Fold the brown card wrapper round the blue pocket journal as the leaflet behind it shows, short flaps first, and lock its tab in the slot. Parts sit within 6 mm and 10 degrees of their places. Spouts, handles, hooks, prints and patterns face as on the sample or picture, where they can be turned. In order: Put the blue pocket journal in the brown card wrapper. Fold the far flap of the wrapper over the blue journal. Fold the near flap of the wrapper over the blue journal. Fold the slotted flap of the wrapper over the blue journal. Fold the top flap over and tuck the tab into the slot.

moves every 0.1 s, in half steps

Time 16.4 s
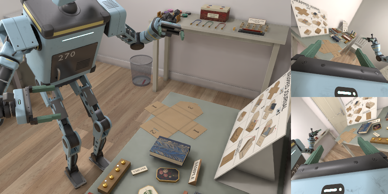C533 R428627439590513541534539414110e340659470 L537621582500507400402478498110e488664673

hold
R500494500e493488498 L500494500
R500476500e481466497 L500478500e501484497
R498458501499500498500e476444494 L498460501499500498500e501468497
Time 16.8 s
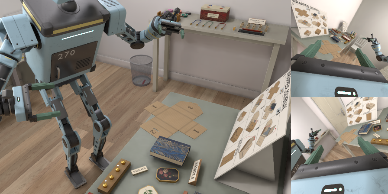C533 R428623439590512541534538414110e338656469 L537617582500507400402479498110e488663673

R498448501e479434495 L498448501e504458500
R498444501e483432494 L500444500e507452502
R500452500498500501500e487438499 L500452500500500500500e503456501
R500460500e490444502 L500460500e497460499
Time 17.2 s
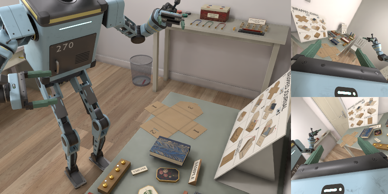C533 R428611439590513541534537414110e335641469 L537606582500507400402479498110e489653673

R502466499e491446504 L500466500e494460500
R502478499503500501500e490450508 L502478499501500502500e490462502
R502498499e490468508 L502496499e490478502
R501510497 L502506499e496494500
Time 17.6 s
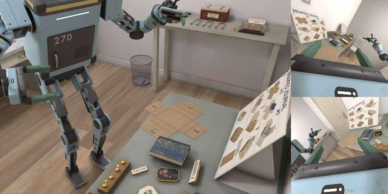C533 R428608439590513541534538414110e333631470 L537602582500507400402478498110e488646673

Le500502500
L500496500500500500500
hold
hold
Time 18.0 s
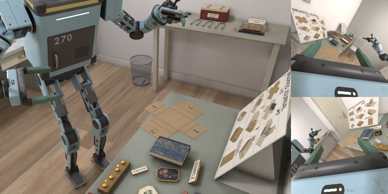C533 R428608439590513541534538414110e333631470 L537602582500507400402478498110e488646673

B504503500
B512508500
R504500500 B522515500
R508502499501500502500 B531521500
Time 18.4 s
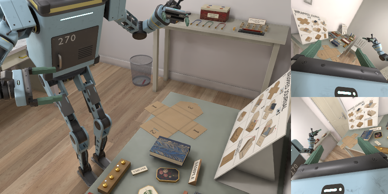C533 R435608437590512541534538414110e338631469 L544602580500507400402479498110e493646672

B539525500
B545529500
B549532500
B550534500
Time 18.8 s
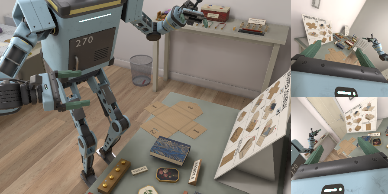C533 R459608431590513541534539414110e360631463 L568602574500507400402478498110e515646666

B551534500
B550533500
B548531500
B543528500
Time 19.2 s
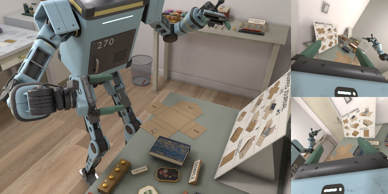C533 R482608425590513541534539414110e386631456 L591602568500507400402478498110e541646659

B536525500
B528520500
B520513500
B511507500
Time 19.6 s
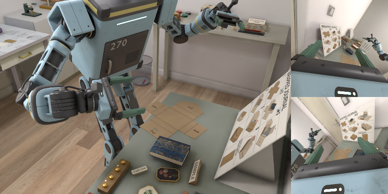C533 R499608421590513541534539414110e402631452 L608603564500507400402478498110e557646656

hold
hold
hold
L500500500
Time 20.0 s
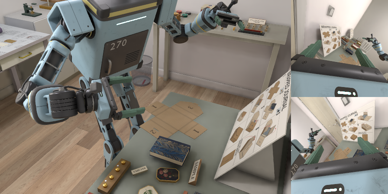C533 R498608421590513541534539414110e403631452 L607602565500507400402479498110e558646655

hold
hold
hold
E499501
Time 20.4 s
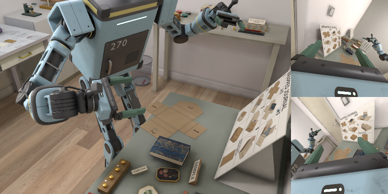C533 R499608421590513541534539414110e403631452 L607602564500507400402478498110e558646655

E484509
E455525
E424543
E403555
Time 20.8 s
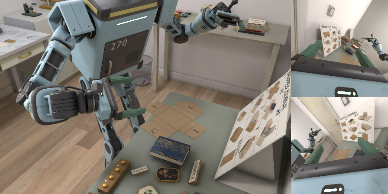C533 R499608421590513541534539414110e403631452 L607602564500507400402478498110e558646655

E401557
E419546
hold
hold
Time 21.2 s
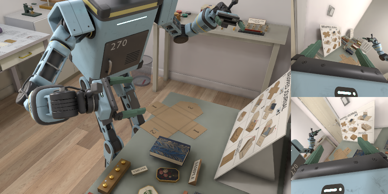C533 R499608421590513541534539414110e403631452 L607602564500507400402478498110e558646655

hold
hold
hold
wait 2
R503508502499502504500 L492510491504504498497
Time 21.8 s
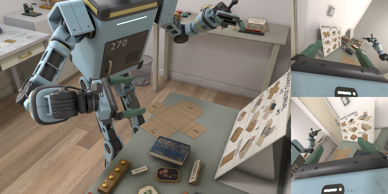C533 R499608421590513541534539414110e403631452 L607602564500507400402478498110e558646655

R511520506497506510500 L480522483506508495488
R518536509494510518500 L466538469513516490500
R523550512491514526500 L452554457518522486491
R526558515490516530500 L447562450521524486500
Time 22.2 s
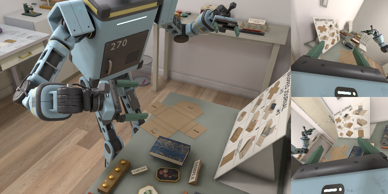C533 R502614423590523536525539411110e400630452 L602609559492515401401484506091e559645655

R528560516490516530500 L444566448522526484490
R529560514490516530500 L443566450522528484500
R528560513490516530500 L444566451522526484491
R526558515489516532500 L444564451522526484500
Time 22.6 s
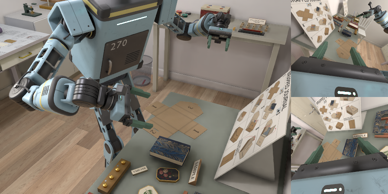C533 R509629426585549520503534406110e399627451 L588625546474535410403494526070e566641654

R525560516489516532500 L444564451522526484491
R525558514490516530500 L446566452522526484500
R525558514490518530500 L446566452522526484490
R524558515489518532500 L448564453522526484500
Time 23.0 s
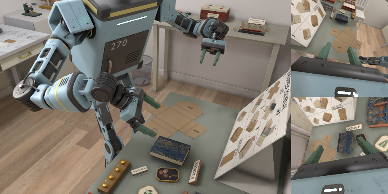C533 R514642429573569505483525405110e404626449 L576640535463553424410500544051e576636647

R525558516489516532500 L448564453522526484491
R524558515489516532500 L447564450520526483500
R522556514490516530500 L447562450520526483491
R522554514490516530500 L449560454521526486500
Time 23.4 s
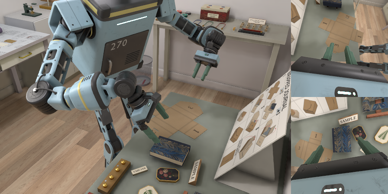C533 R519655433554584491467512406110e416629448 L565654524457569442421502561033e582641629

R519550514491514528500 L453556460521524486497
R514536511493512520500 L466542469514518488500
R508522506495508514500 L479526482509512492500
L489512492
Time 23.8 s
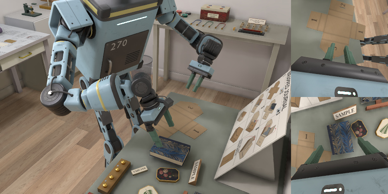C533 R523663435539590482458500409110e427631448 L557664517456579457430500572030e582644614

R502502501
hold
hold
R502516497
R505536494500502500500
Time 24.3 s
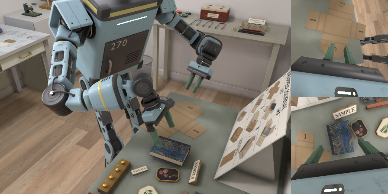C533 R523665435538591482457500409110e427631449 L557664517456579457430500572030e582645614

R509550492
R513554490500502500500
R514548491
R515538494
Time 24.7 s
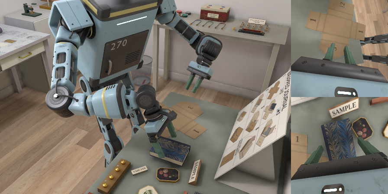C533 R526676433538591482456500410110e429635451 L557664517456579457430500572030e582645614

R511526496
R507518498
R504510498
hold
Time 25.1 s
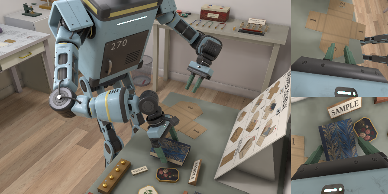C533 R527681432538591482456500410110e431637452 L557664517456579457430500572030e582645614

hold
R500498500500500500496
hold
hold
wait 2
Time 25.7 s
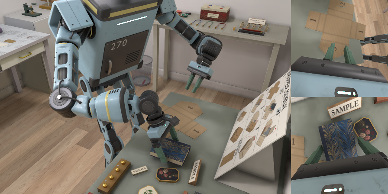C533 R527680432538591482456500410107e431637452 L557664517456579457430500572030e582645614

R500500500500500500496
hold
R500500500500500500496
hold
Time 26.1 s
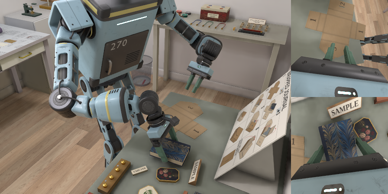C533 R527680432538591482456500410099e431637452 L557664517456579457430500572030e582645614

R500500500500500500496
hold
R498500499500500500496
hold
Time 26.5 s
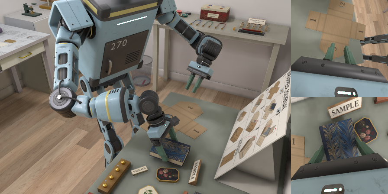C533 R527680432538591482456500410094e431637452 L557664517456579457430500572030e582645614

hold
hold
R500500500500500500496
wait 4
R500490500
R500480503500502500500
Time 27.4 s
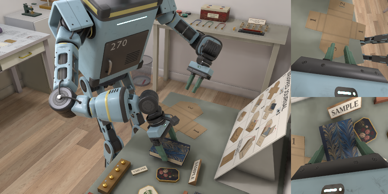C533 R527679432538591482456500410094e431636452 L557664517456579457430500572030e582645614

R504470518498504499500
R507470540500506500500
R511480568500512500500
R514492588500516500500
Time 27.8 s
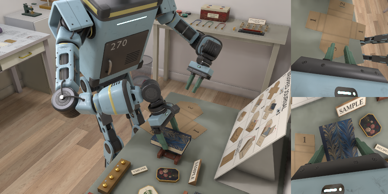C533 R529674443536591479450500414094e433637452 L557664517456579457430500572030e582645614

R515500599500516500500
R517500600500516500500
R517500600500518500500
R516500602500518500500e552510521
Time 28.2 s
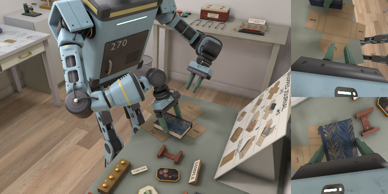C533 R533675466533591474438500421094e442643459 L557664517456579457430500572030e582645614

R514500601500516500500e557486508
R514502598500516500500e562476504
R513510590502516501500e561478508 L500502500
R511518576502514501500e554482511
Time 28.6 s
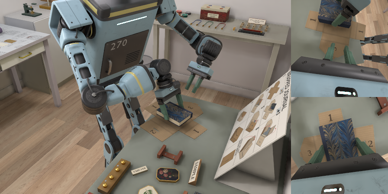C533 R536676486530591470429500429094e455640461 L557664517456579457430500572030e582645614

R507520548e534488508
R503518522500504500500e515494504
R501510506e503498500
R500504500e500500497
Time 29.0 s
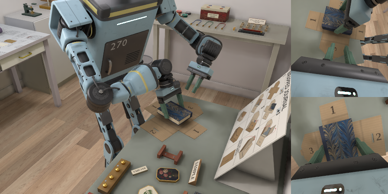C533 R537679491529591469427500431094e460638462 L557664517456579457430500572030e582645614

hold
hold
R502504501
R500514503e501492496
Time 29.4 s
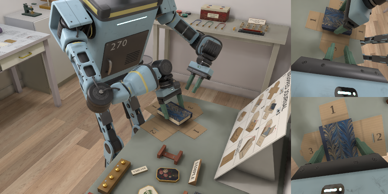C533 R537681491529591469427500431094e460638462 L557664517456579457430500572030e582645614

R499520504e500490493
R499520502500498500500e499492494
R500516500e498498496
R500508500e498500499
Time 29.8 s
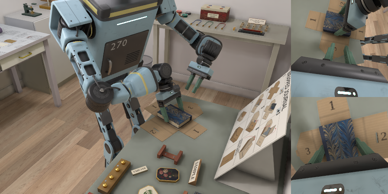C533 R537685491529591469428500431094e460637461 L557664517456579457430500572030e582645614

R500504500
hold
hold
R500502500500502500516
hold
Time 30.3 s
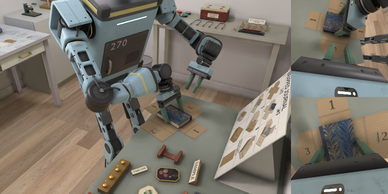C533 R537685491529591470428500431095e460637461 L557664517456579457430500572030e582645614

hold
hold
R500498500
R500490500
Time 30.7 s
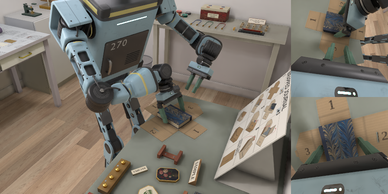C533 R537685491529591469427500431110e460637461 L557664517456579457430500572030e582645614

R501480498500498500494
R506468492502498501500
R512464481504498505475
R525474464507498510500
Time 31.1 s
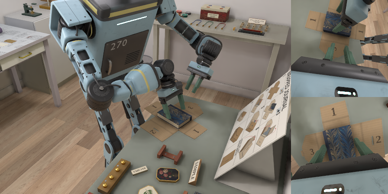C533 R539678488527592472428499430083e462634460 L557664517456579457430500572030e582645614

R537486448514496515467
R545494436517494518500
R549496432517492518464
R550498433517492518500
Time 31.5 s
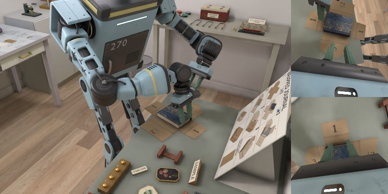C533 R549677474515598484432499427035e467627459 L557664517456579457430500572030e582645614

R548500433515494516474
R548508436512494514500 L492504494
R546518439510496510497 L484510485
R536532452505498506500 L472520471
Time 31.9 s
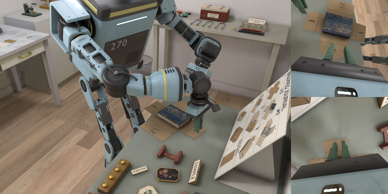C533 R559680461506600495435500424014e478621464 L554666515456579457430500572030e581646612

R525544466 L458528459
R516542482500500500500 L449536452
R506532492 L448538449500498500500
R501520498 L457534458
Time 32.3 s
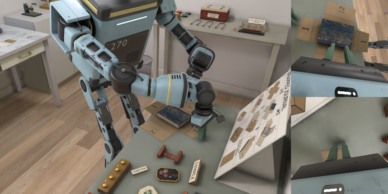C533 R562688457505600495435500424014e484621470 L544674504456579457430500571030e576651602

R500510500 L470532470
R500506500 L485528484
L494526495
L498518499
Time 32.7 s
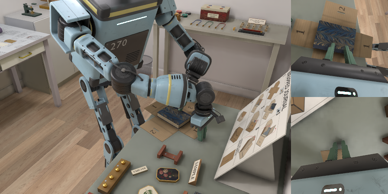C533 R562688457505600495435500424014e484622470 L541678501456578456430500571030e573654599

L500514500
L500516500
hold
hold
R496504505
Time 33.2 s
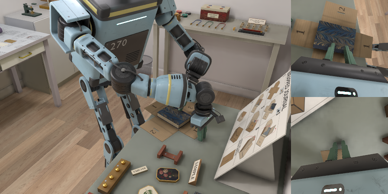C533 R562688457505600495435500424014e484622470 L541678501456578456430500571030e573654599

R490502510
R489502512
R491500508503500500500
R494498508513498492500
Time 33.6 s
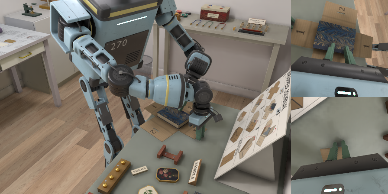C533 R560687459507600496435502424014e481623468 L541678501455578456430500571030e573654599

R494494508522496484500
R494492508527496480500
R494490511530496480500
R494490511531500478500
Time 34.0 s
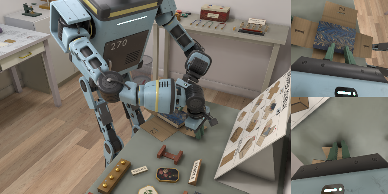C533 R560685459523596515438526426014e473626462 L540678501455578456430500571030e573654599

R493488512528504479500
R492486511525514486500
R492484511524520498500
R492484511524516511500
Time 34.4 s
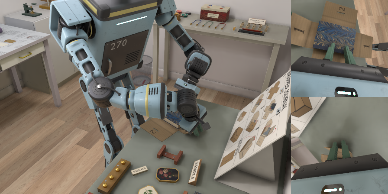C533 R558681461533590528433543440014e465630459 L540678501455578456430500571030e573654599

R490480513523508520500
R488474516523502522500
R485472516523500522500
R478474519522500521500
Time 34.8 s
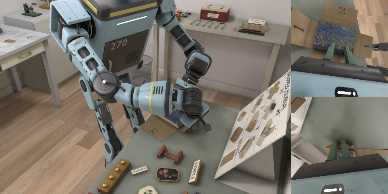C533 R555676465519588544425542449014e470626461 L540678501455578456430500571030e573654599

R475474524520500520500
R474478525516500515500
R474482528510500510500
R471488528505500504500
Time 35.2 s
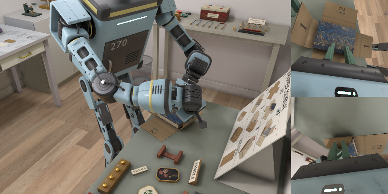C533 R549671471511585552421539453014e470626460 L540678501455578456430500571030e573654599

R472492527499500494500
R472500527495500486500
R472504527492498484500
R476508525492498481500
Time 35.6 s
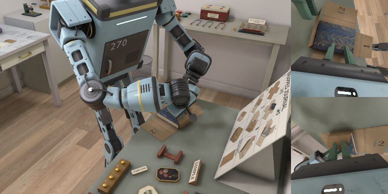C533 R543671477519586548426545450014e458632456 L540678501455578456430500571030e573654599

R480510520493498480500
R485512514492496484500
R492512507491496488500
R499508504
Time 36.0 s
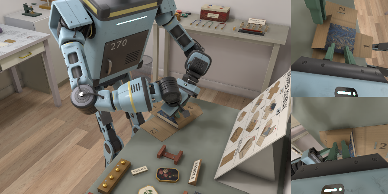C533 R540673480528586543432549446014e450636455 L540678501455578456430500571030e573654599

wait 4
R501502498
hold
hold
hold
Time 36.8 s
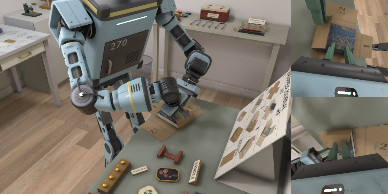C533 R540673480528586543432549446014e449636455 L540678501455578456430500571030e573654599

R500510500
R498516503
R499518502
R501516498 L500514500
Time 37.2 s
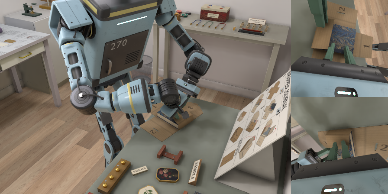C533 R540675481528586543432549446014e449637456 L540678501455578456430500571030e573654599

R502514497 L501502498
L506488495
L521480478501498498500
L535482466
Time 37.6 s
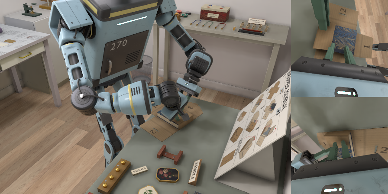C533 R540677480528586543432549446014e449638456 L542676499456579457430500571030e574653596

L528502473
L513520490
L501524498e489510502
R499502502 L499518502
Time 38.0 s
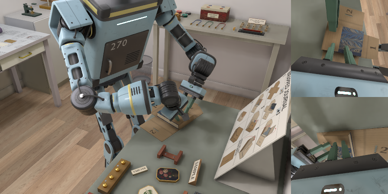C533 R540677480528586543432549446014e449637456 L546677495456579456429500571030e574652594

L499518502
hold
hold
R494490498
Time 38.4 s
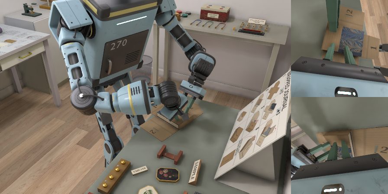C533 R540677480528586543432549446014e449638456 L546678495457578455429501571030e573653594

R486480502
R470476517
R452480537
R441488556
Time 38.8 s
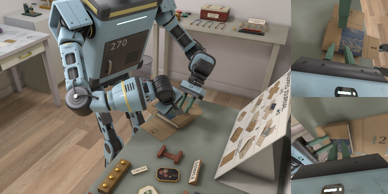C533 R533672485528586543432549446014e443638455 L546678495457578455429501571030e573653594

R434496568
R434504571496500502500
R439508564490500507500
R450516557483502512500
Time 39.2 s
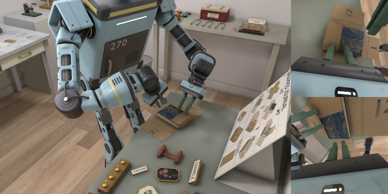C533 R521672498527587540431547444014e434641455 L546678495457578455429502571030e573653594

R458524553477504518500
R460526550472504521500
R461524546470504523500
R461526546470504523500
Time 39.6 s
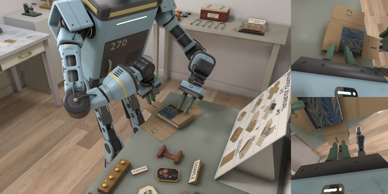C533 R510678511514597520424523439014e441643458 L546678495457578455429502571030e573653594

R464526545472504521500e560512527
R470528537475504516500e554498518
R478532526482502511500e541490508
R488532513490502507500e523490502
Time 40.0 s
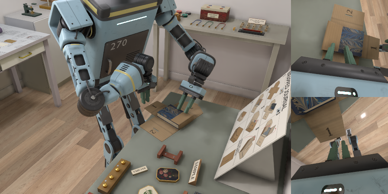C533 R503684520502600501421502439014e452644463 L546678495457578455429502571030e573653594

R495528504e508494499
R500520500e500498497
R501512498
hold
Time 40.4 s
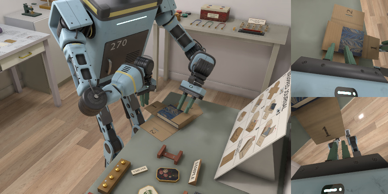C533 R502689521500600499420500440014e453643462 L546678495457578455429502571030e573653594

hold
hold
R506498492
R511498486
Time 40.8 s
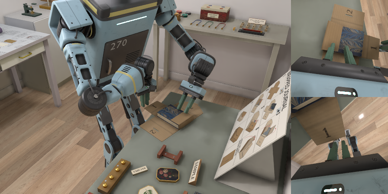C533 R503688520500600500420500440014e453643462 L546678495457578455429502571030e573653594

R512500484
R508500489503502500500
R505494494510502490500
R505488496517500478500
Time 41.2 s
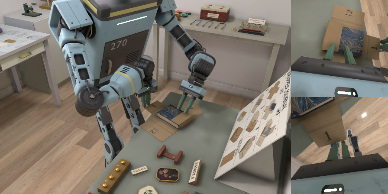C533 R504688518503600503420504440014e450642460 L546678495457578455429502571030e573653594

R506486495520500470500
R506488495522500471500
R506488495522496471500
R508486493520492473500
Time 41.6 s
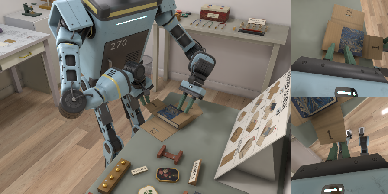C533 R505685518526594521426534441014e435642456 L546678495457578455429502571030e573653594

R507484490511484476500
R507482490501478478500
R508480489490484480500e485484486
R512478487481492478500e496490492
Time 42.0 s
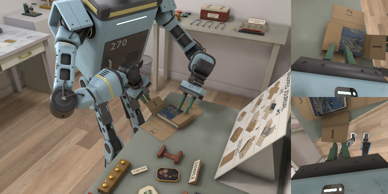C533 R506680516538590523440543432014e428639453 L546678495457578455429502571030e573653594

R515476484477496478500e500496497
R517474480477500478500e503498500
R522472477480500480500
R526472472484500485500
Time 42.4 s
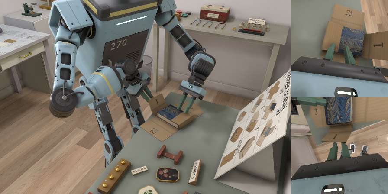C533 R510674511552585509448540425014e428638452 L546678495457578455429502571030e573653594

R527476470490500493500
R527482470
R527488470504500501500
R527494470509500502500
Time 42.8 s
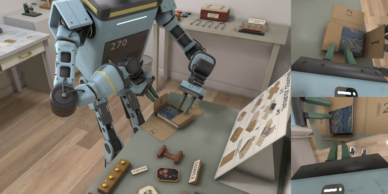C533 R516670505553584509448540424014e430634450 L546678495457578455429502571030e573653594

R528498469514500505500
R527502470517502508500
R526506472518502509500e503482490
R522510477521502508500
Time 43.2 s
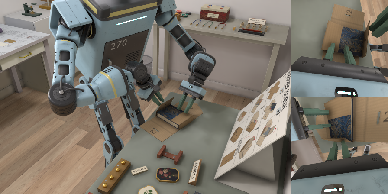C533 R522671499548586519445547431014e430631448 L546678495457578455429502571030e573653594

R515512484518504509500
R510510490514504508500
R506506495
hold
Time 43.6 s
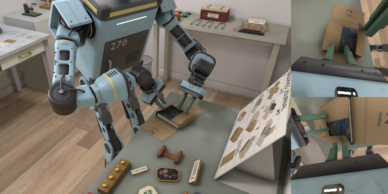C533 R523673497545586526442550436014e431630448 L546678495457578455429502571030e573653594

hold
hold
R502512497
R502520497
R500520500
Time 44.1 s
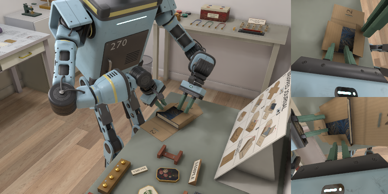C533 R524675497545586525442550436014e431631449 L546678495457578455429502571030e573653594

R498516503 L499516502
R496512502 L499506502
R500508500 L498498503504500501515
L494498508
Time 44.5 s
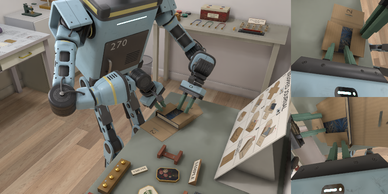C533 R523677497545586525442550436014e430632449 L546677495457579456429501571037e573653594

L488498513502500501522
L485500516
L488502513
L492512507
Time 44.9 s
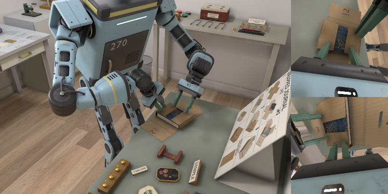C533 R523677497545586525442550436014e430632449 L544677498456579456429500571059e573653596

L496522502
R500502500 L499522502501500498500
hold
hold
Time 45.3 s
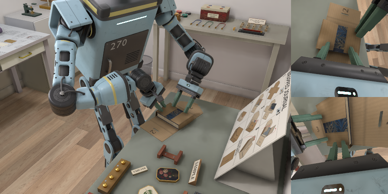C533 R523677497545586525442550436014e430632449 L543678498456578456429500571059e573653597

R496494495
R490488490
R476482475499500502500
R463482462498500503497
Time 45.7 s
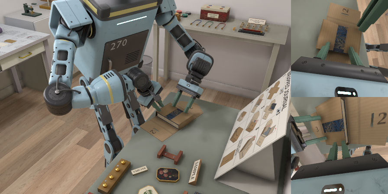C533 R519674494544586525441549435014e427630448 L543678498456578456429500571059e573653597

R454490455494498511500e460466483
R450504453490496517497e472466484
R453516452486494522500
R455522456484494528500
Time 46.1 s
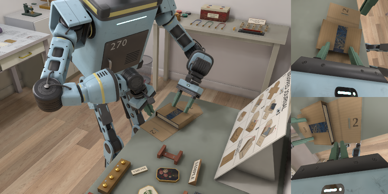C533 R509676484531593518438535430008e420624445 L543678498456578456429500571059e573653597

R457524458482494531500
R458522459480492530492
R458522459481492528500
R462522461482494527500
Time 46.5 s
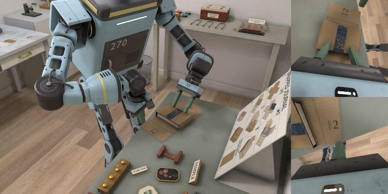C533 R499680475509599506437510423000e423621444 L543678498456578456429500571059e573653597

R470528470486496522500
R481532478492496514500
R491530488495498506500
R498524496
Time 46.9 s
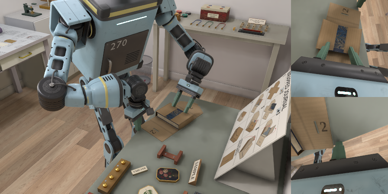C533 R495687471500600500438500422000e424622444 L543678498456578456429500571059e573653597

R500516500
R500510500
hold
R500508500502500501500
hold
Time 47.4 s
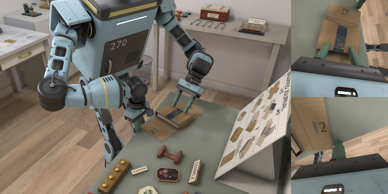C533 R495687471500600500438500422000e424623444 L543678498456578456429500571059e573653597

hold
R506504505
R511502508
R514502511
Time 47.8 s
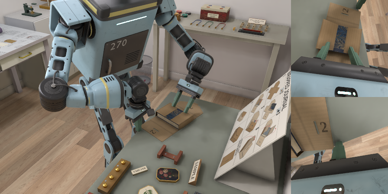C533 R496687472500600500438500422000e425623445 L543678498456578456429500571059e573653597

R511502508500500497500e511498498
R508496506491500488500
R506490502484500478500
R504486501479500472500
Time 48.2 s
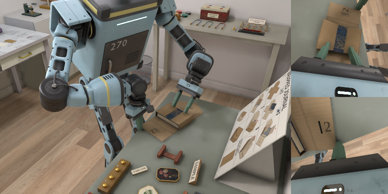C533 R497687473508599493438499422000e424623444 L543678498456578456429500571059e573654597

R506486502477500470500
R505486504479504472500
R506484502482508474500
R505482504490518477500
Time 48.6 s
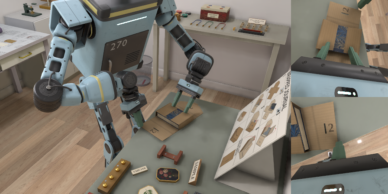C533 R498683474528593476435500424000e419625445 L543678498456578456429500571059e573654597

R505478506498526479500
R507476508511522478500
R510474507521514476500e463486500
R512472511525506476500
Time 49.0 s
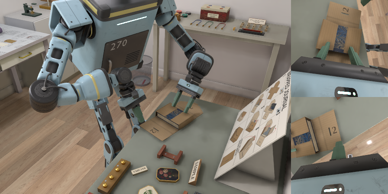C533 R500678476540589477425517436000e414625446 L543678498456578456429500571059e573654597

R518468516526502475500
R524468521525500474500
R529468524524498475500
R533476530522498484500
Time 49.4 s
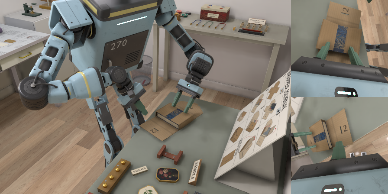C533 R505670480556582493431542441000e407623447 L543678498456578456429500571059e573654597

R534486531517496490500
R536496532511494498500e538508496
R534502531506492502500
R534508528505492504500
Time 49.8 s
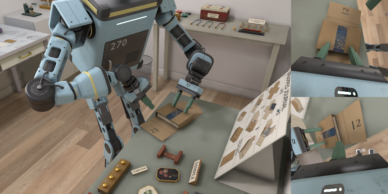C533 R512668487559581503435550443000e414625446 L543678498456578456429500571059e573653597

R530514527505492504500
R528514523505492504500
R524514521505492504500
R522514517
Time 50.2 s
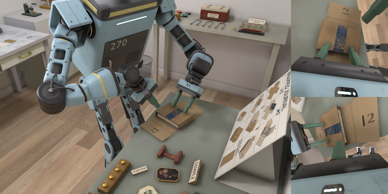C533 R518671493556582510437550441000e422629447 L543678498456578456429500571059e573653597

R518516513500498500500
R513516512
R510516507
R506514505e510502500
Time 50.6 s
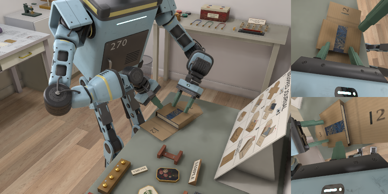C533 R521675496556582510437550440000e426632449 L543678498456578456429500571059e573653597

R503510502e506500499
R504508501
R504510501
R503512500
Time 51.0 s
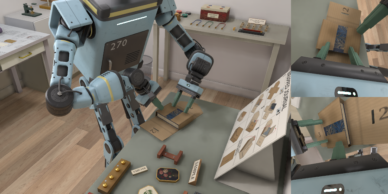C533 R522677496556582510437550440000e427632449 L543678498456578456429500571059e573654597

R500514500
R500514500
R500516500
hold
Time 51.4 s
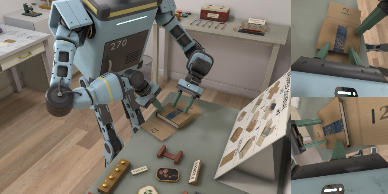C533 R522678496557582510438551440000e426633450 L543678498456578456429500571059e573653597

R501514498500500503500
hold
hold
R501516498 L502512504
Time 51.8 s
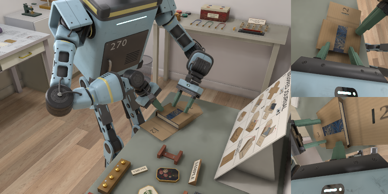C533 R522678496556582510438550440000e427633450 L543678498456578456429500571059e573654597

R501520498 L507502510
L520488523504498498500
L535478534504494498500
L536480529507486500500
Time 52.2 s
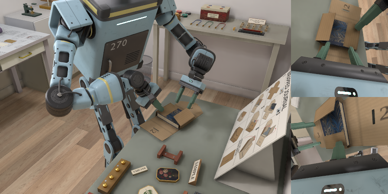C533 R522679496557582510438551440000e426633450 L548674504458580456427499568059e576652601

R499520502 L529492522512478501497
L522502514514470501500
L517506510516468502500
L514508511518466503500
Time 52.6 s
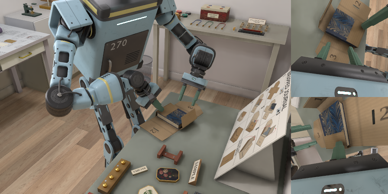C533 R522679496557581510438551440000e426634450 L552674507467584457413491549056e577651604

L514506511517466500496
L514508511517466500500
L516508509516468502500
L516506509516468502500e489508494
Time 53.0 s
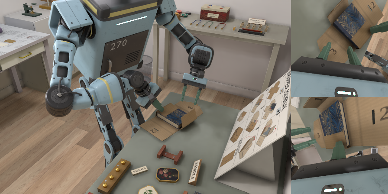C533 R522679496557581510438551440000e426634450 L556676510477589460404485524052e576652604

L514506511517466500497
L513508512517466500500
L516508512516466502500
L514506511516468502500
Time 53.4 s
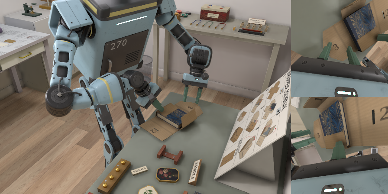C533 R522679496557581510438551440000e426633450 L559677512485593467402483496049e574653602

L514506511517468500497
L514506511517466500500
L515508514519466502500e504498488
L515508514518466503500e513490490
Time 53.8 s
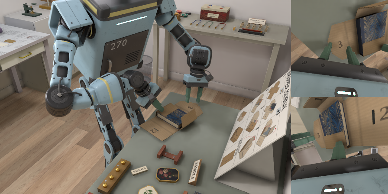C533 R522679496557581510438551440000e426633450 L562679515491597477406484469046e574653600

L515506514516468502496e522480494
L513506512517468500500e528470493
L514506515517466500500e530468493
L514508515516466502500e530468493
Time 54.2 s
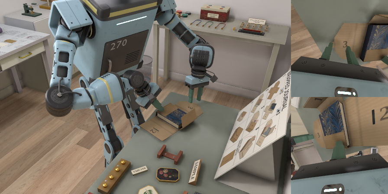C533 R522679496557581510438551440000e426633450 L564680518495599487418489444042e580647598

L512510514516468502500e519478492
L510514510513474502500
L507524508509482502497
L504528505506490499500
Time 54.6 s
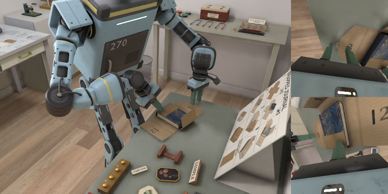C533 R522679496557581510438551440000e426633450 L566684521495600495429493430039e581645597

L502526501
L500518497
L501510498
L501508498
hold
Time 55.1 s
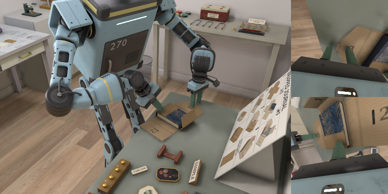C533 R522679496557581510438551440000e426633450 L566686521496600496430494429039e581646597

hold
L494506491
L488504486
L485502484
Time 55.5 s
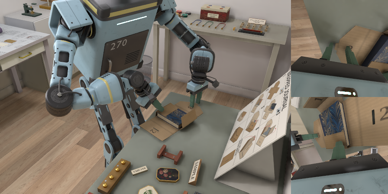C533 R522679496557581510438551440000e426633450 L565686519497600496430495429040e580646596

L488502486
L493496490498500503500
L493490492496500505500
L493482492494502505500
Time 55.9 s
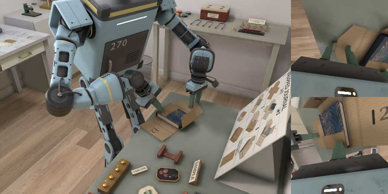C533 R522679496557582510438551440000e426633450 L564685519496600496430494429040e580647595

L495480494492502507500
L498492499492500507500
L505506504
L505514504
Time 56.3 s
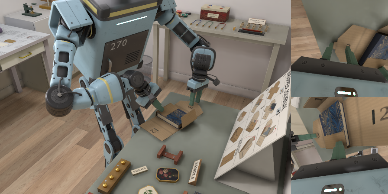C533 R522679496557581510438551440000e426634450 L565684519493599492430489429039e581646597

L503516502500502500500
L500512500
L500504497
L495502494
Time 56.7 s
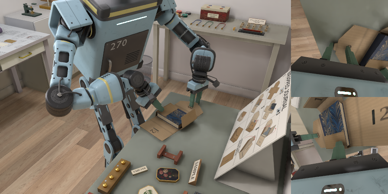C533 R522679496557581510438551440000e426634450 L564685519493599492429489430039e580647598

L493502492503500500500
L495502494506500495500
L495502494510500490500e505490474
L493500492511500488500e508484469
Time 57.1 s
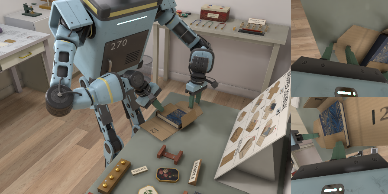C533 R522679496557582510438551440000e426633450 L564686519499600498429498429040e580646594

L492500491510500490500e506486469
L490500490509500492500e503486470
L491500488506500495500e503488472
L488500486500500500500e505490484
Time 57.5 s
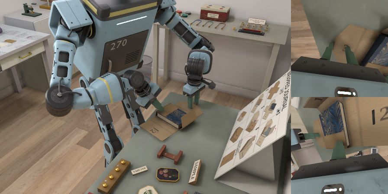C533 R522679496557581510438551440000e426633450 L562685517505600505430507429040e582642587

L488502489495500504500e505492496
L490504490492500507500
L493508492494500508500
L496506495
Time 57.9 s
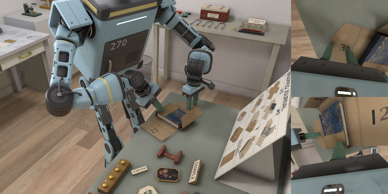C533 R522679496557581510438551440000e426633450 L561686515501600501430501429040e582642587

L498502496499500502485
L500492497
L500484500499502502469
L506482505
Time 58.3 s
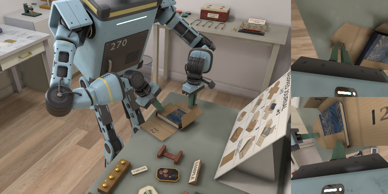C533 R522679496557581510438551440000e426633450 L560684515500600500429500429010e583641587

L511486508
L523494520500506500500
L534500531500514500500
L538502536500518500500
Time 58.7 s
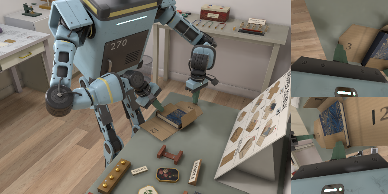C533 R522679496557581510438551440000e426633450 L566682520500600500424500435000e585639592

L533504532500518500500
L520508520
L508514506
L503518500
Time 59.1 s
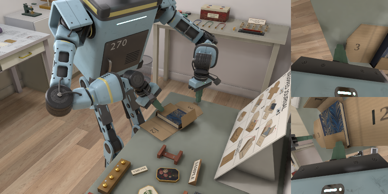C533 R522679496557581510438551440000e426633450 L570684524501600500420500439000e587638598

L501518498
L500516500
L500512500
hold
L501506498
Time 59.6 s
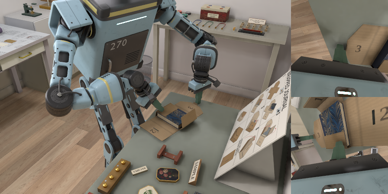C533 R522679496557581510438551440000e426633450 L570686524501600500420500439000e587639599

hold
hold
L501494498
L500480497499502502510
L500470490496510502507
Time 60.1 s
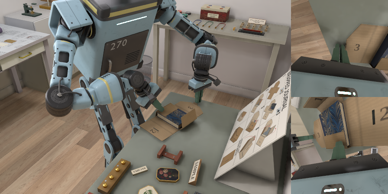C533 R522679496557581510438551440000e426633450 L569684524500600499420500440005e587638598

L499472484492518501505
L497478478487524500500
L493486472484528501506
L493490470483532502500
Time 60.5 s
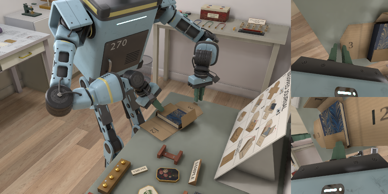C533 R522679496557581510438551440000e426633450 L568679518498599489410494458016e588636598

L496492469483532502507
L496490469483532502500
L493490470482532501506
L493490470482532501500
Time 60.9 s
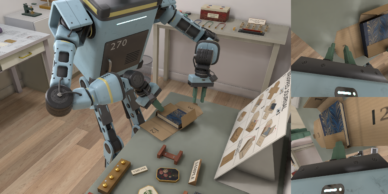C533 R522679496557581510438551440000e426633450 L567677512493597477402489483029e589635598

L493490472484532501506
L493490472484532501500
L492490471483532502506
L493490470483532502500
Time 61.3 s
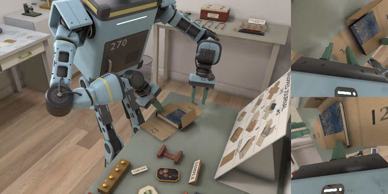C533 R522679496557581510438551440000e426633450 L565674506485594468401488509041e589634597

L492490471483532502506
L493490472483532502500
L493488472482532501506
L492488471482532501500
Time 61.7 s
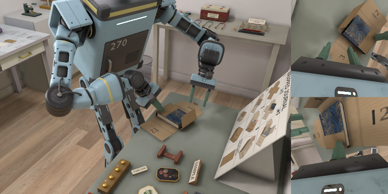C533 R522679496557581510438551440000e426633450 L563672500477589461406489532053e589634596

L490490473483532502506
L490490473483532502500
L489490472483530502500
L478492466484530501500
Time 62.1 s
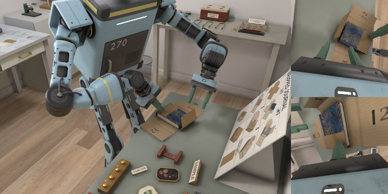C533 R522679496557581510438551440000e426633450 L560669493465583457418495557059e589634593

L466496465484532501500
L460502477487526500500
L460504493490518500500
L462506511
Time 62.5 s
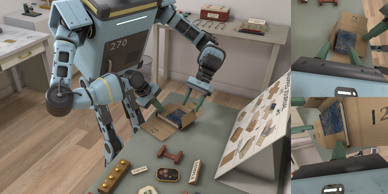C533 R522679496557581510438551440000e426633450 L553669489457579457429500570059e587636588

L465508526499502502500
L470510533
L473514530
L480514520
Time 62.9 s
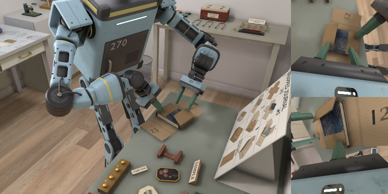C533 R522679496557581510438551440000e426633450 L545671496457579456429500571059e586639593

L488512513
L495508506
hold
hold
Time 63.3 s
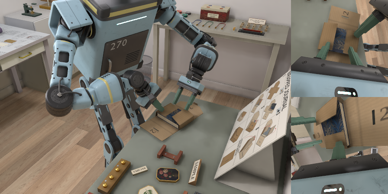C533 R522679496557581510438551440000e426633450 L544673497457579456429500571059e586639595

L500506500500500500491
L500510500
L498514503
L496516505
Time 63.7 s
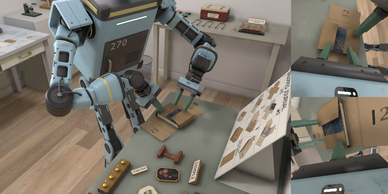C533 R522679496557581510438551440000e426633450 L543675498457579456429500571050e585640596

L498518503
L500518500
L500520500
R499518502 L500520500
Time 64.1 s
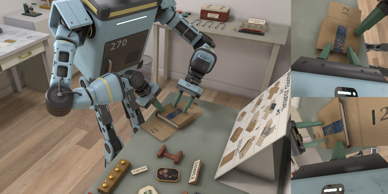C533 R522679496557581510438551440000e426633450 L543677498456578456429500571050e584641596

R497512500 L500520500
R492502497
R481490486
R466480472
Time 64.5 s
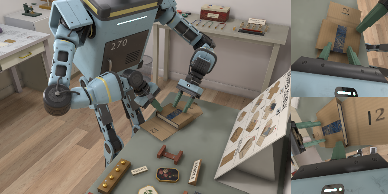C533 R520677494556582510437550440000e425632449 L543677498456578456429500571050e584642597

R460480460500498507500e460460480
R456494455496494515500e466456479
R457506458493492522500e482462484
R460514463492490527500
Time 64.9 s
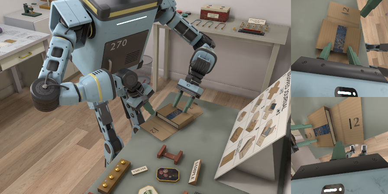C533 R510676485545589509434540436000e417624445 L543677498456578456429500571050e584642597

R465516464490488530500
R466518465490488533500
R466516465490488533500
R465516466490488533500
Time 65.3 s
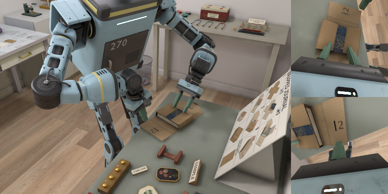C533 R502679478522597506434519427000e420620443 L543677498456578456429500571050e584642597

R465516466492488531500
R467518468491490528500
R476524475492492524500
R485528484495494516500
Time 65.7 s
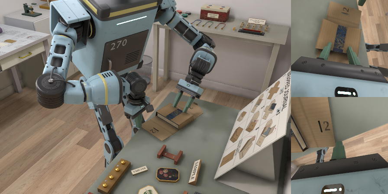C533 R496684472502600501437502422000e424618443 L543677498456578456429500571050e584642597

R493528490497498508500e510502500
R498524496
R501516498500500500500
R501510498
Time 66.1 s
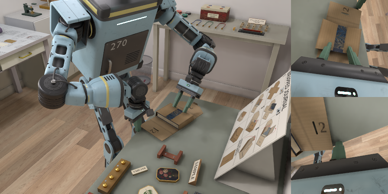C533 R495687471500600500438500422000e425619443 L543677498456578456429500571050e584642597

hold
hold
R503504500 L500512500
R504502501 L500506500
R506502502 L499504502
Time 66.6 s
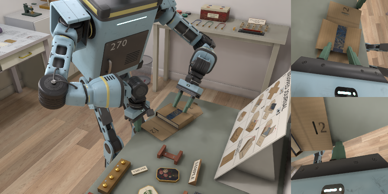C533 R495687471500600500438500422000e426619443 L543677498456579456429500571049e585642596

R509502504 L498506503
R508502506 L498512503
R507502508 L499520502
R507502508
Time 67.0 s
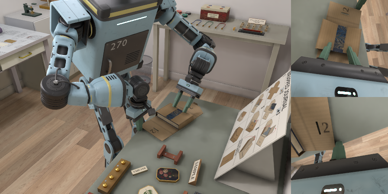C533 R497687473500600500438500422000e427619443 L543677498456578456429500571049e584642597

R508500506498500499500 L499520502
R506496505491500488500
R503490502484500478500
R505486504480500473500
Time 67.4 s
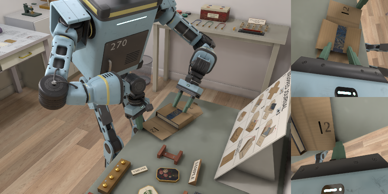C533 R497686473510599491437499422000e426620443 L543677498456578456429500571049e584642597

R505486504479500472500
R506486505479502472500
R506482505480508473500
R507480508488518476500
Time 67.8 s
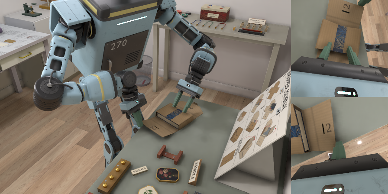C533 R498682474529592474433500426000e420622444 L543677498456578456429500571049e584642597

R507478510500526477500
R509476512512520477500e476498502
R509472512524512475500e458484499
R512468514528506473500
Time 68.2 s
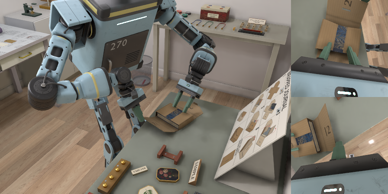C533 R500677476542588479425520437000e415622445 L543677498456578456429500571049e584642597

R517468518526502475500
R523466522525500474500
R526468522524500475500
R516480515515500484500
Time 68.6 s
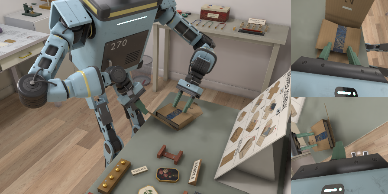C533 R505670480557582494431544443000e407620445 L543677498456578456429500571049e584642597

hold
hold
hold
R518496513507498498500
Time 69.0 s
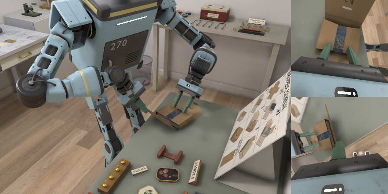C533 R505669481559581495432546443000e406620446 L543677498456578456429500571049e584642597

R532492527512496497500e532504494
R538496533510494500500
R536502532508492503500
R534508528505490504500
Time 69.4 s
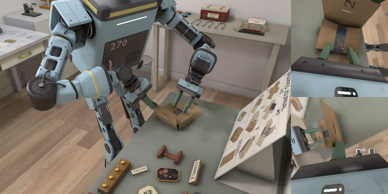C533 R513669488558581504435550443000e415622445 L543677498456578456429500571049e584642597

R532512527505490504500
R528514523505492504500
R523514520505494504500
R521516518502496501500e530506503
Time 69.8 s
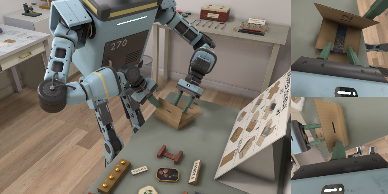C533 R519671493556582510437550441000e423625445 L543677498456578456429500571049e584642597

R520518517e526510505
R514520511
R510520507
R505516504
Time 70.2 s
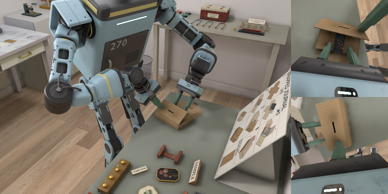C533 R521675496556582510437550441000e427628447 L543677498456578456429500571049e584642597

R503514502
R503514500
R503514500
R503516500
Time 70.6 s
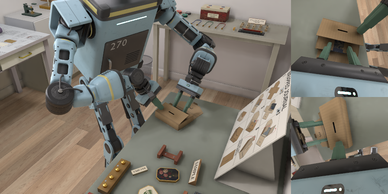C533 R522677497556582510437550441000e428629447 L543677498456578456429500571049e584642597

R501518498
R501518498
R500520497
R500520497500500503500
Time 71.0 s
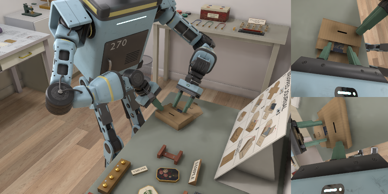C533 R522678497557582510438551440000e428630448 L543677498456578456429500571049e584642597

hold
hold
L502512504
L507502510
L522488524504498498500
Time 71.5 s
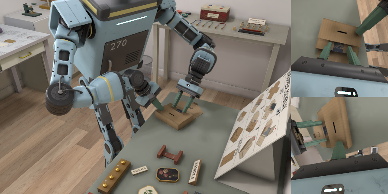C533 R522678497557582511438551441000e428630448 L543677499456578456429500571049e585641597

L536476535504494498496
L537480530508484499500
L532494524513476500495
L524504518516472499500
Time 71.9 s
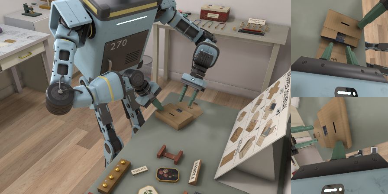C533 R522678497557582511438551441000e428630448 L550674506462581456422497562041e588638604

L521508516518468499495
L520508513518466499500
L520508513517466498495
L519508514517468498500
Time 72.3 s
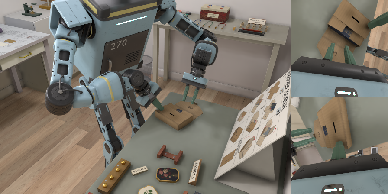C533 R522678497557582511438551441000e428630448 L555675509474587459409491540031e588637605

L519508514518468499496
L521508516518466499500
L521508516518466499495
L519510514518468499500
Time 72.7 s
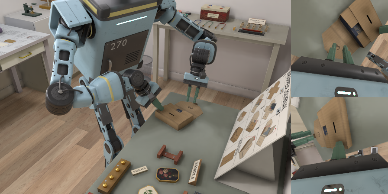C533 R522678497557582511438551440000e428630448 L559677513484593466402488514022e588637604

L519508514518468499495
L518508516518466499500
L520508517517466498496
L520508517517466498500
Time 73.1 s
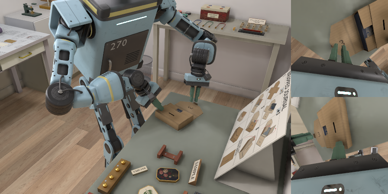C533 R522678497557582511438551441000e428630448 L563678516492597476402489486013e588638603

L519506514518466499496
L519506514518468499500
L518506516518468499500
L517508518518466499500
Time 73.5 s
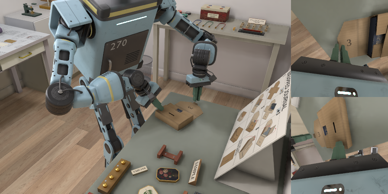C533 R522678497557582511438551440000e428630448 L567679520498599488408493461008e587638600

L515508516517468498492
L515516514514474498500
L512522511511480498500
L507528508507488500500
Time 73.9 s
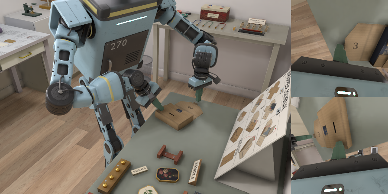C533 R522678497557582511438551440000e428630448 L569682524500600498419499442000e586639598

L503528502
L501520498
L501510498
hold
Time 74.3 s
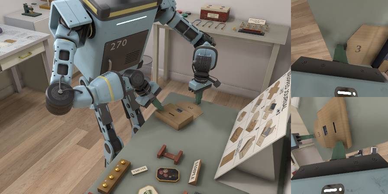C533 R522678497557582511438551440000e428630448 L570686524500600499420500440000e586640599

L500506500
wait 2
L496504495
L491502488
L488502486500500500500
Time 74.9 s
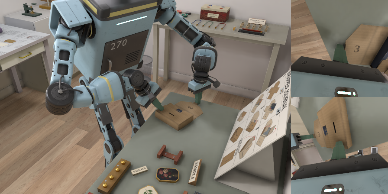C533 R522678497557582511438551440000e428630448 L569686523500600500420500440000e585641597

L490500487498500499500
L493496492489500492500
L496490495476502485500
L496486495472502481500
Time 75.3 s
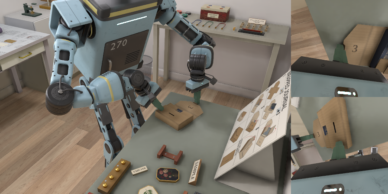C533 R522678497556582511438551440000e428630448 L568685522509599489420501440000e585641599

L494484495470500480500
L492482494470498480500
L490482493473494482500
L489480492476484492500
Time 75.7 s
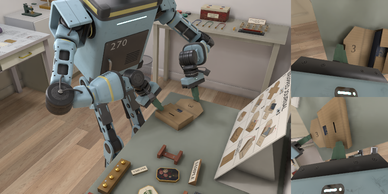C533 R522678497556582511438551440000e428630448 L568681521525592470423501436000e585642606

L486478492479476502500
L484474491478478513500e498502516
L484470488475488524500e504494528
L479468484476496529500
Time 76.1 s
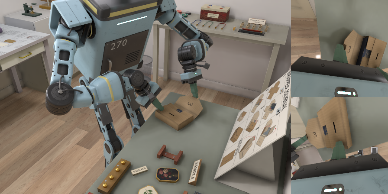C533 R522678497557582511438551440000e428630448 L565675519521588458434481427000e584643610

L477466480476500529500
L472462474474500528500
L469464472475500526500
L465468466485504526500
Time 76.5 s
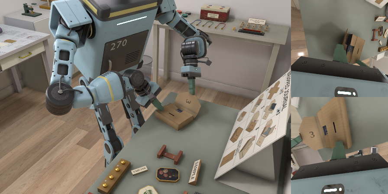C533 R522678497557582511438551440000e428630448 L559667514503582443440456433000e584643615

L464472461495508524500
L462480457504512518500
L462490457510514513500
L462498457513514512500
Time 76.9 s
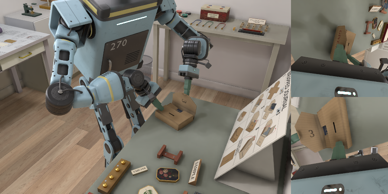C533 R522678497557582511438551440000e428630448 L550663505487584447440450437000e583644603

L463506460513514512500
L465512464513516512500
L470516467510516513500
L476522472510512513500
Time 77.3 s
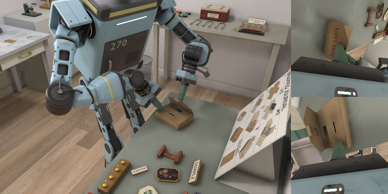C533 R522678497557582511438551440000e428630448 L543666497473586457438450439000e580645590

L480526477510508510500
L484528481510506507500
L488528486506504505500
L494524491505504504500
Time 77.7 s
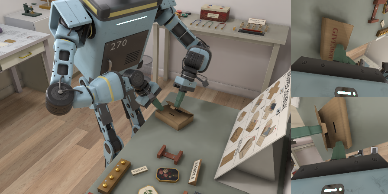C533 R522678497557582511438551441000e428630448 L539671493466587463438450439000e578646584

L496518495
L500516497502500501500
L500512497
L501508498
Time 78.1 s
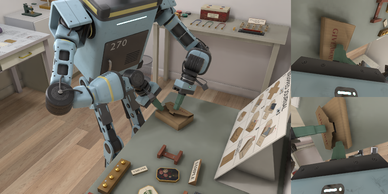C533 R522678497557582511438551441000e428630448 L539673493465587465438450439000e577647584

hold
hold
hold
L503504500
L504506501
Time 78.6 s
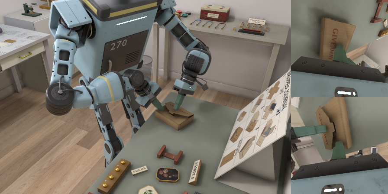C533 R522678497557582511438551441000e428630448 L539674493465587465438450439000e576647584

L503508502
hold
L503504500
L501504498
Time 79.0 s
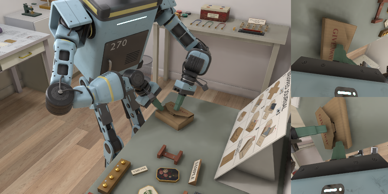C533 R522678497557582511438551441000e428630448 L539675493465587465438450439000e577647585

L501504498
hold
hold
hold
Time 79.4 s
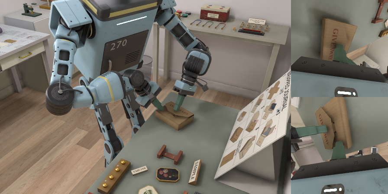C533 R522678497557582511438551440000e428630448 L539675493465587465438450439000e576647585

L501504498
L500508497
L500510497
L500508497
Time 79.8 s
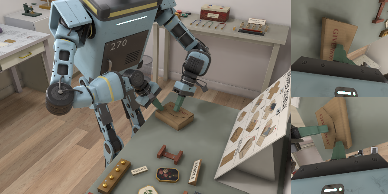C533 R522678497557582511438551440000e428630448 L539676493465587465438450439000e576648584

L501510498
L501510498
L501510498
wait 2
R498504499 L501496498
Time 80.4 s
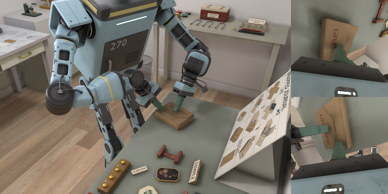C533 R522678497557582510438551440000e428630448 L539676493465587464439450439000e576648585

R500488497500500503510 L503480500500500500510
R494468491499500502508 L508460503500500500508
R489450482499500502531e490462483 L517446508500500500530
R478450463500500500500e470452480 L537448518
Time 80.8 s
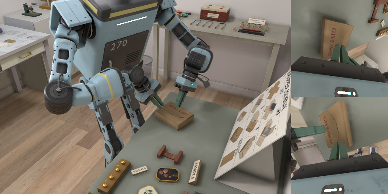C533 R521671495556582510437550440007e427626446 L541668494465587465438450439012e578645584

R470456447500500500540e447450480 L555456526500500500540
R464460438500500500535e436452485 L563462532502500501531
R466460439500500500534e437452490 L563462532502500501529
R472470451 L551470526
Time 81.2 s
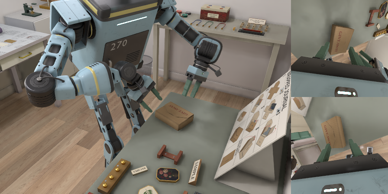C533 R514662482556582510437550440065e414615442 L554659500465587465439450439069e585639590

R479478464 L537478518
R489492482 L520492510
R496498495
hold
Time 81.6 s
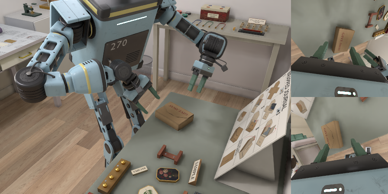C533 R511659477556582510437550440070e409612442 L559656503465587465438450439069e587637593

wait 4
R499502502 L500502500
hold
hold
L500502500
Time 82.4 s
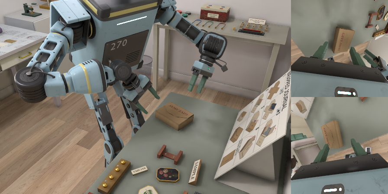C533 R511659477556582510437550440070e409612442 L559656503465587465438450439069e587637593

hold
hold
hold
hold
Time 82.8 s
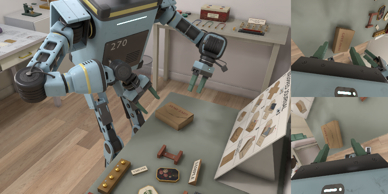C533 R511659477556582510437550440070e409612442 L559656503465587465438450439069e587637593

done
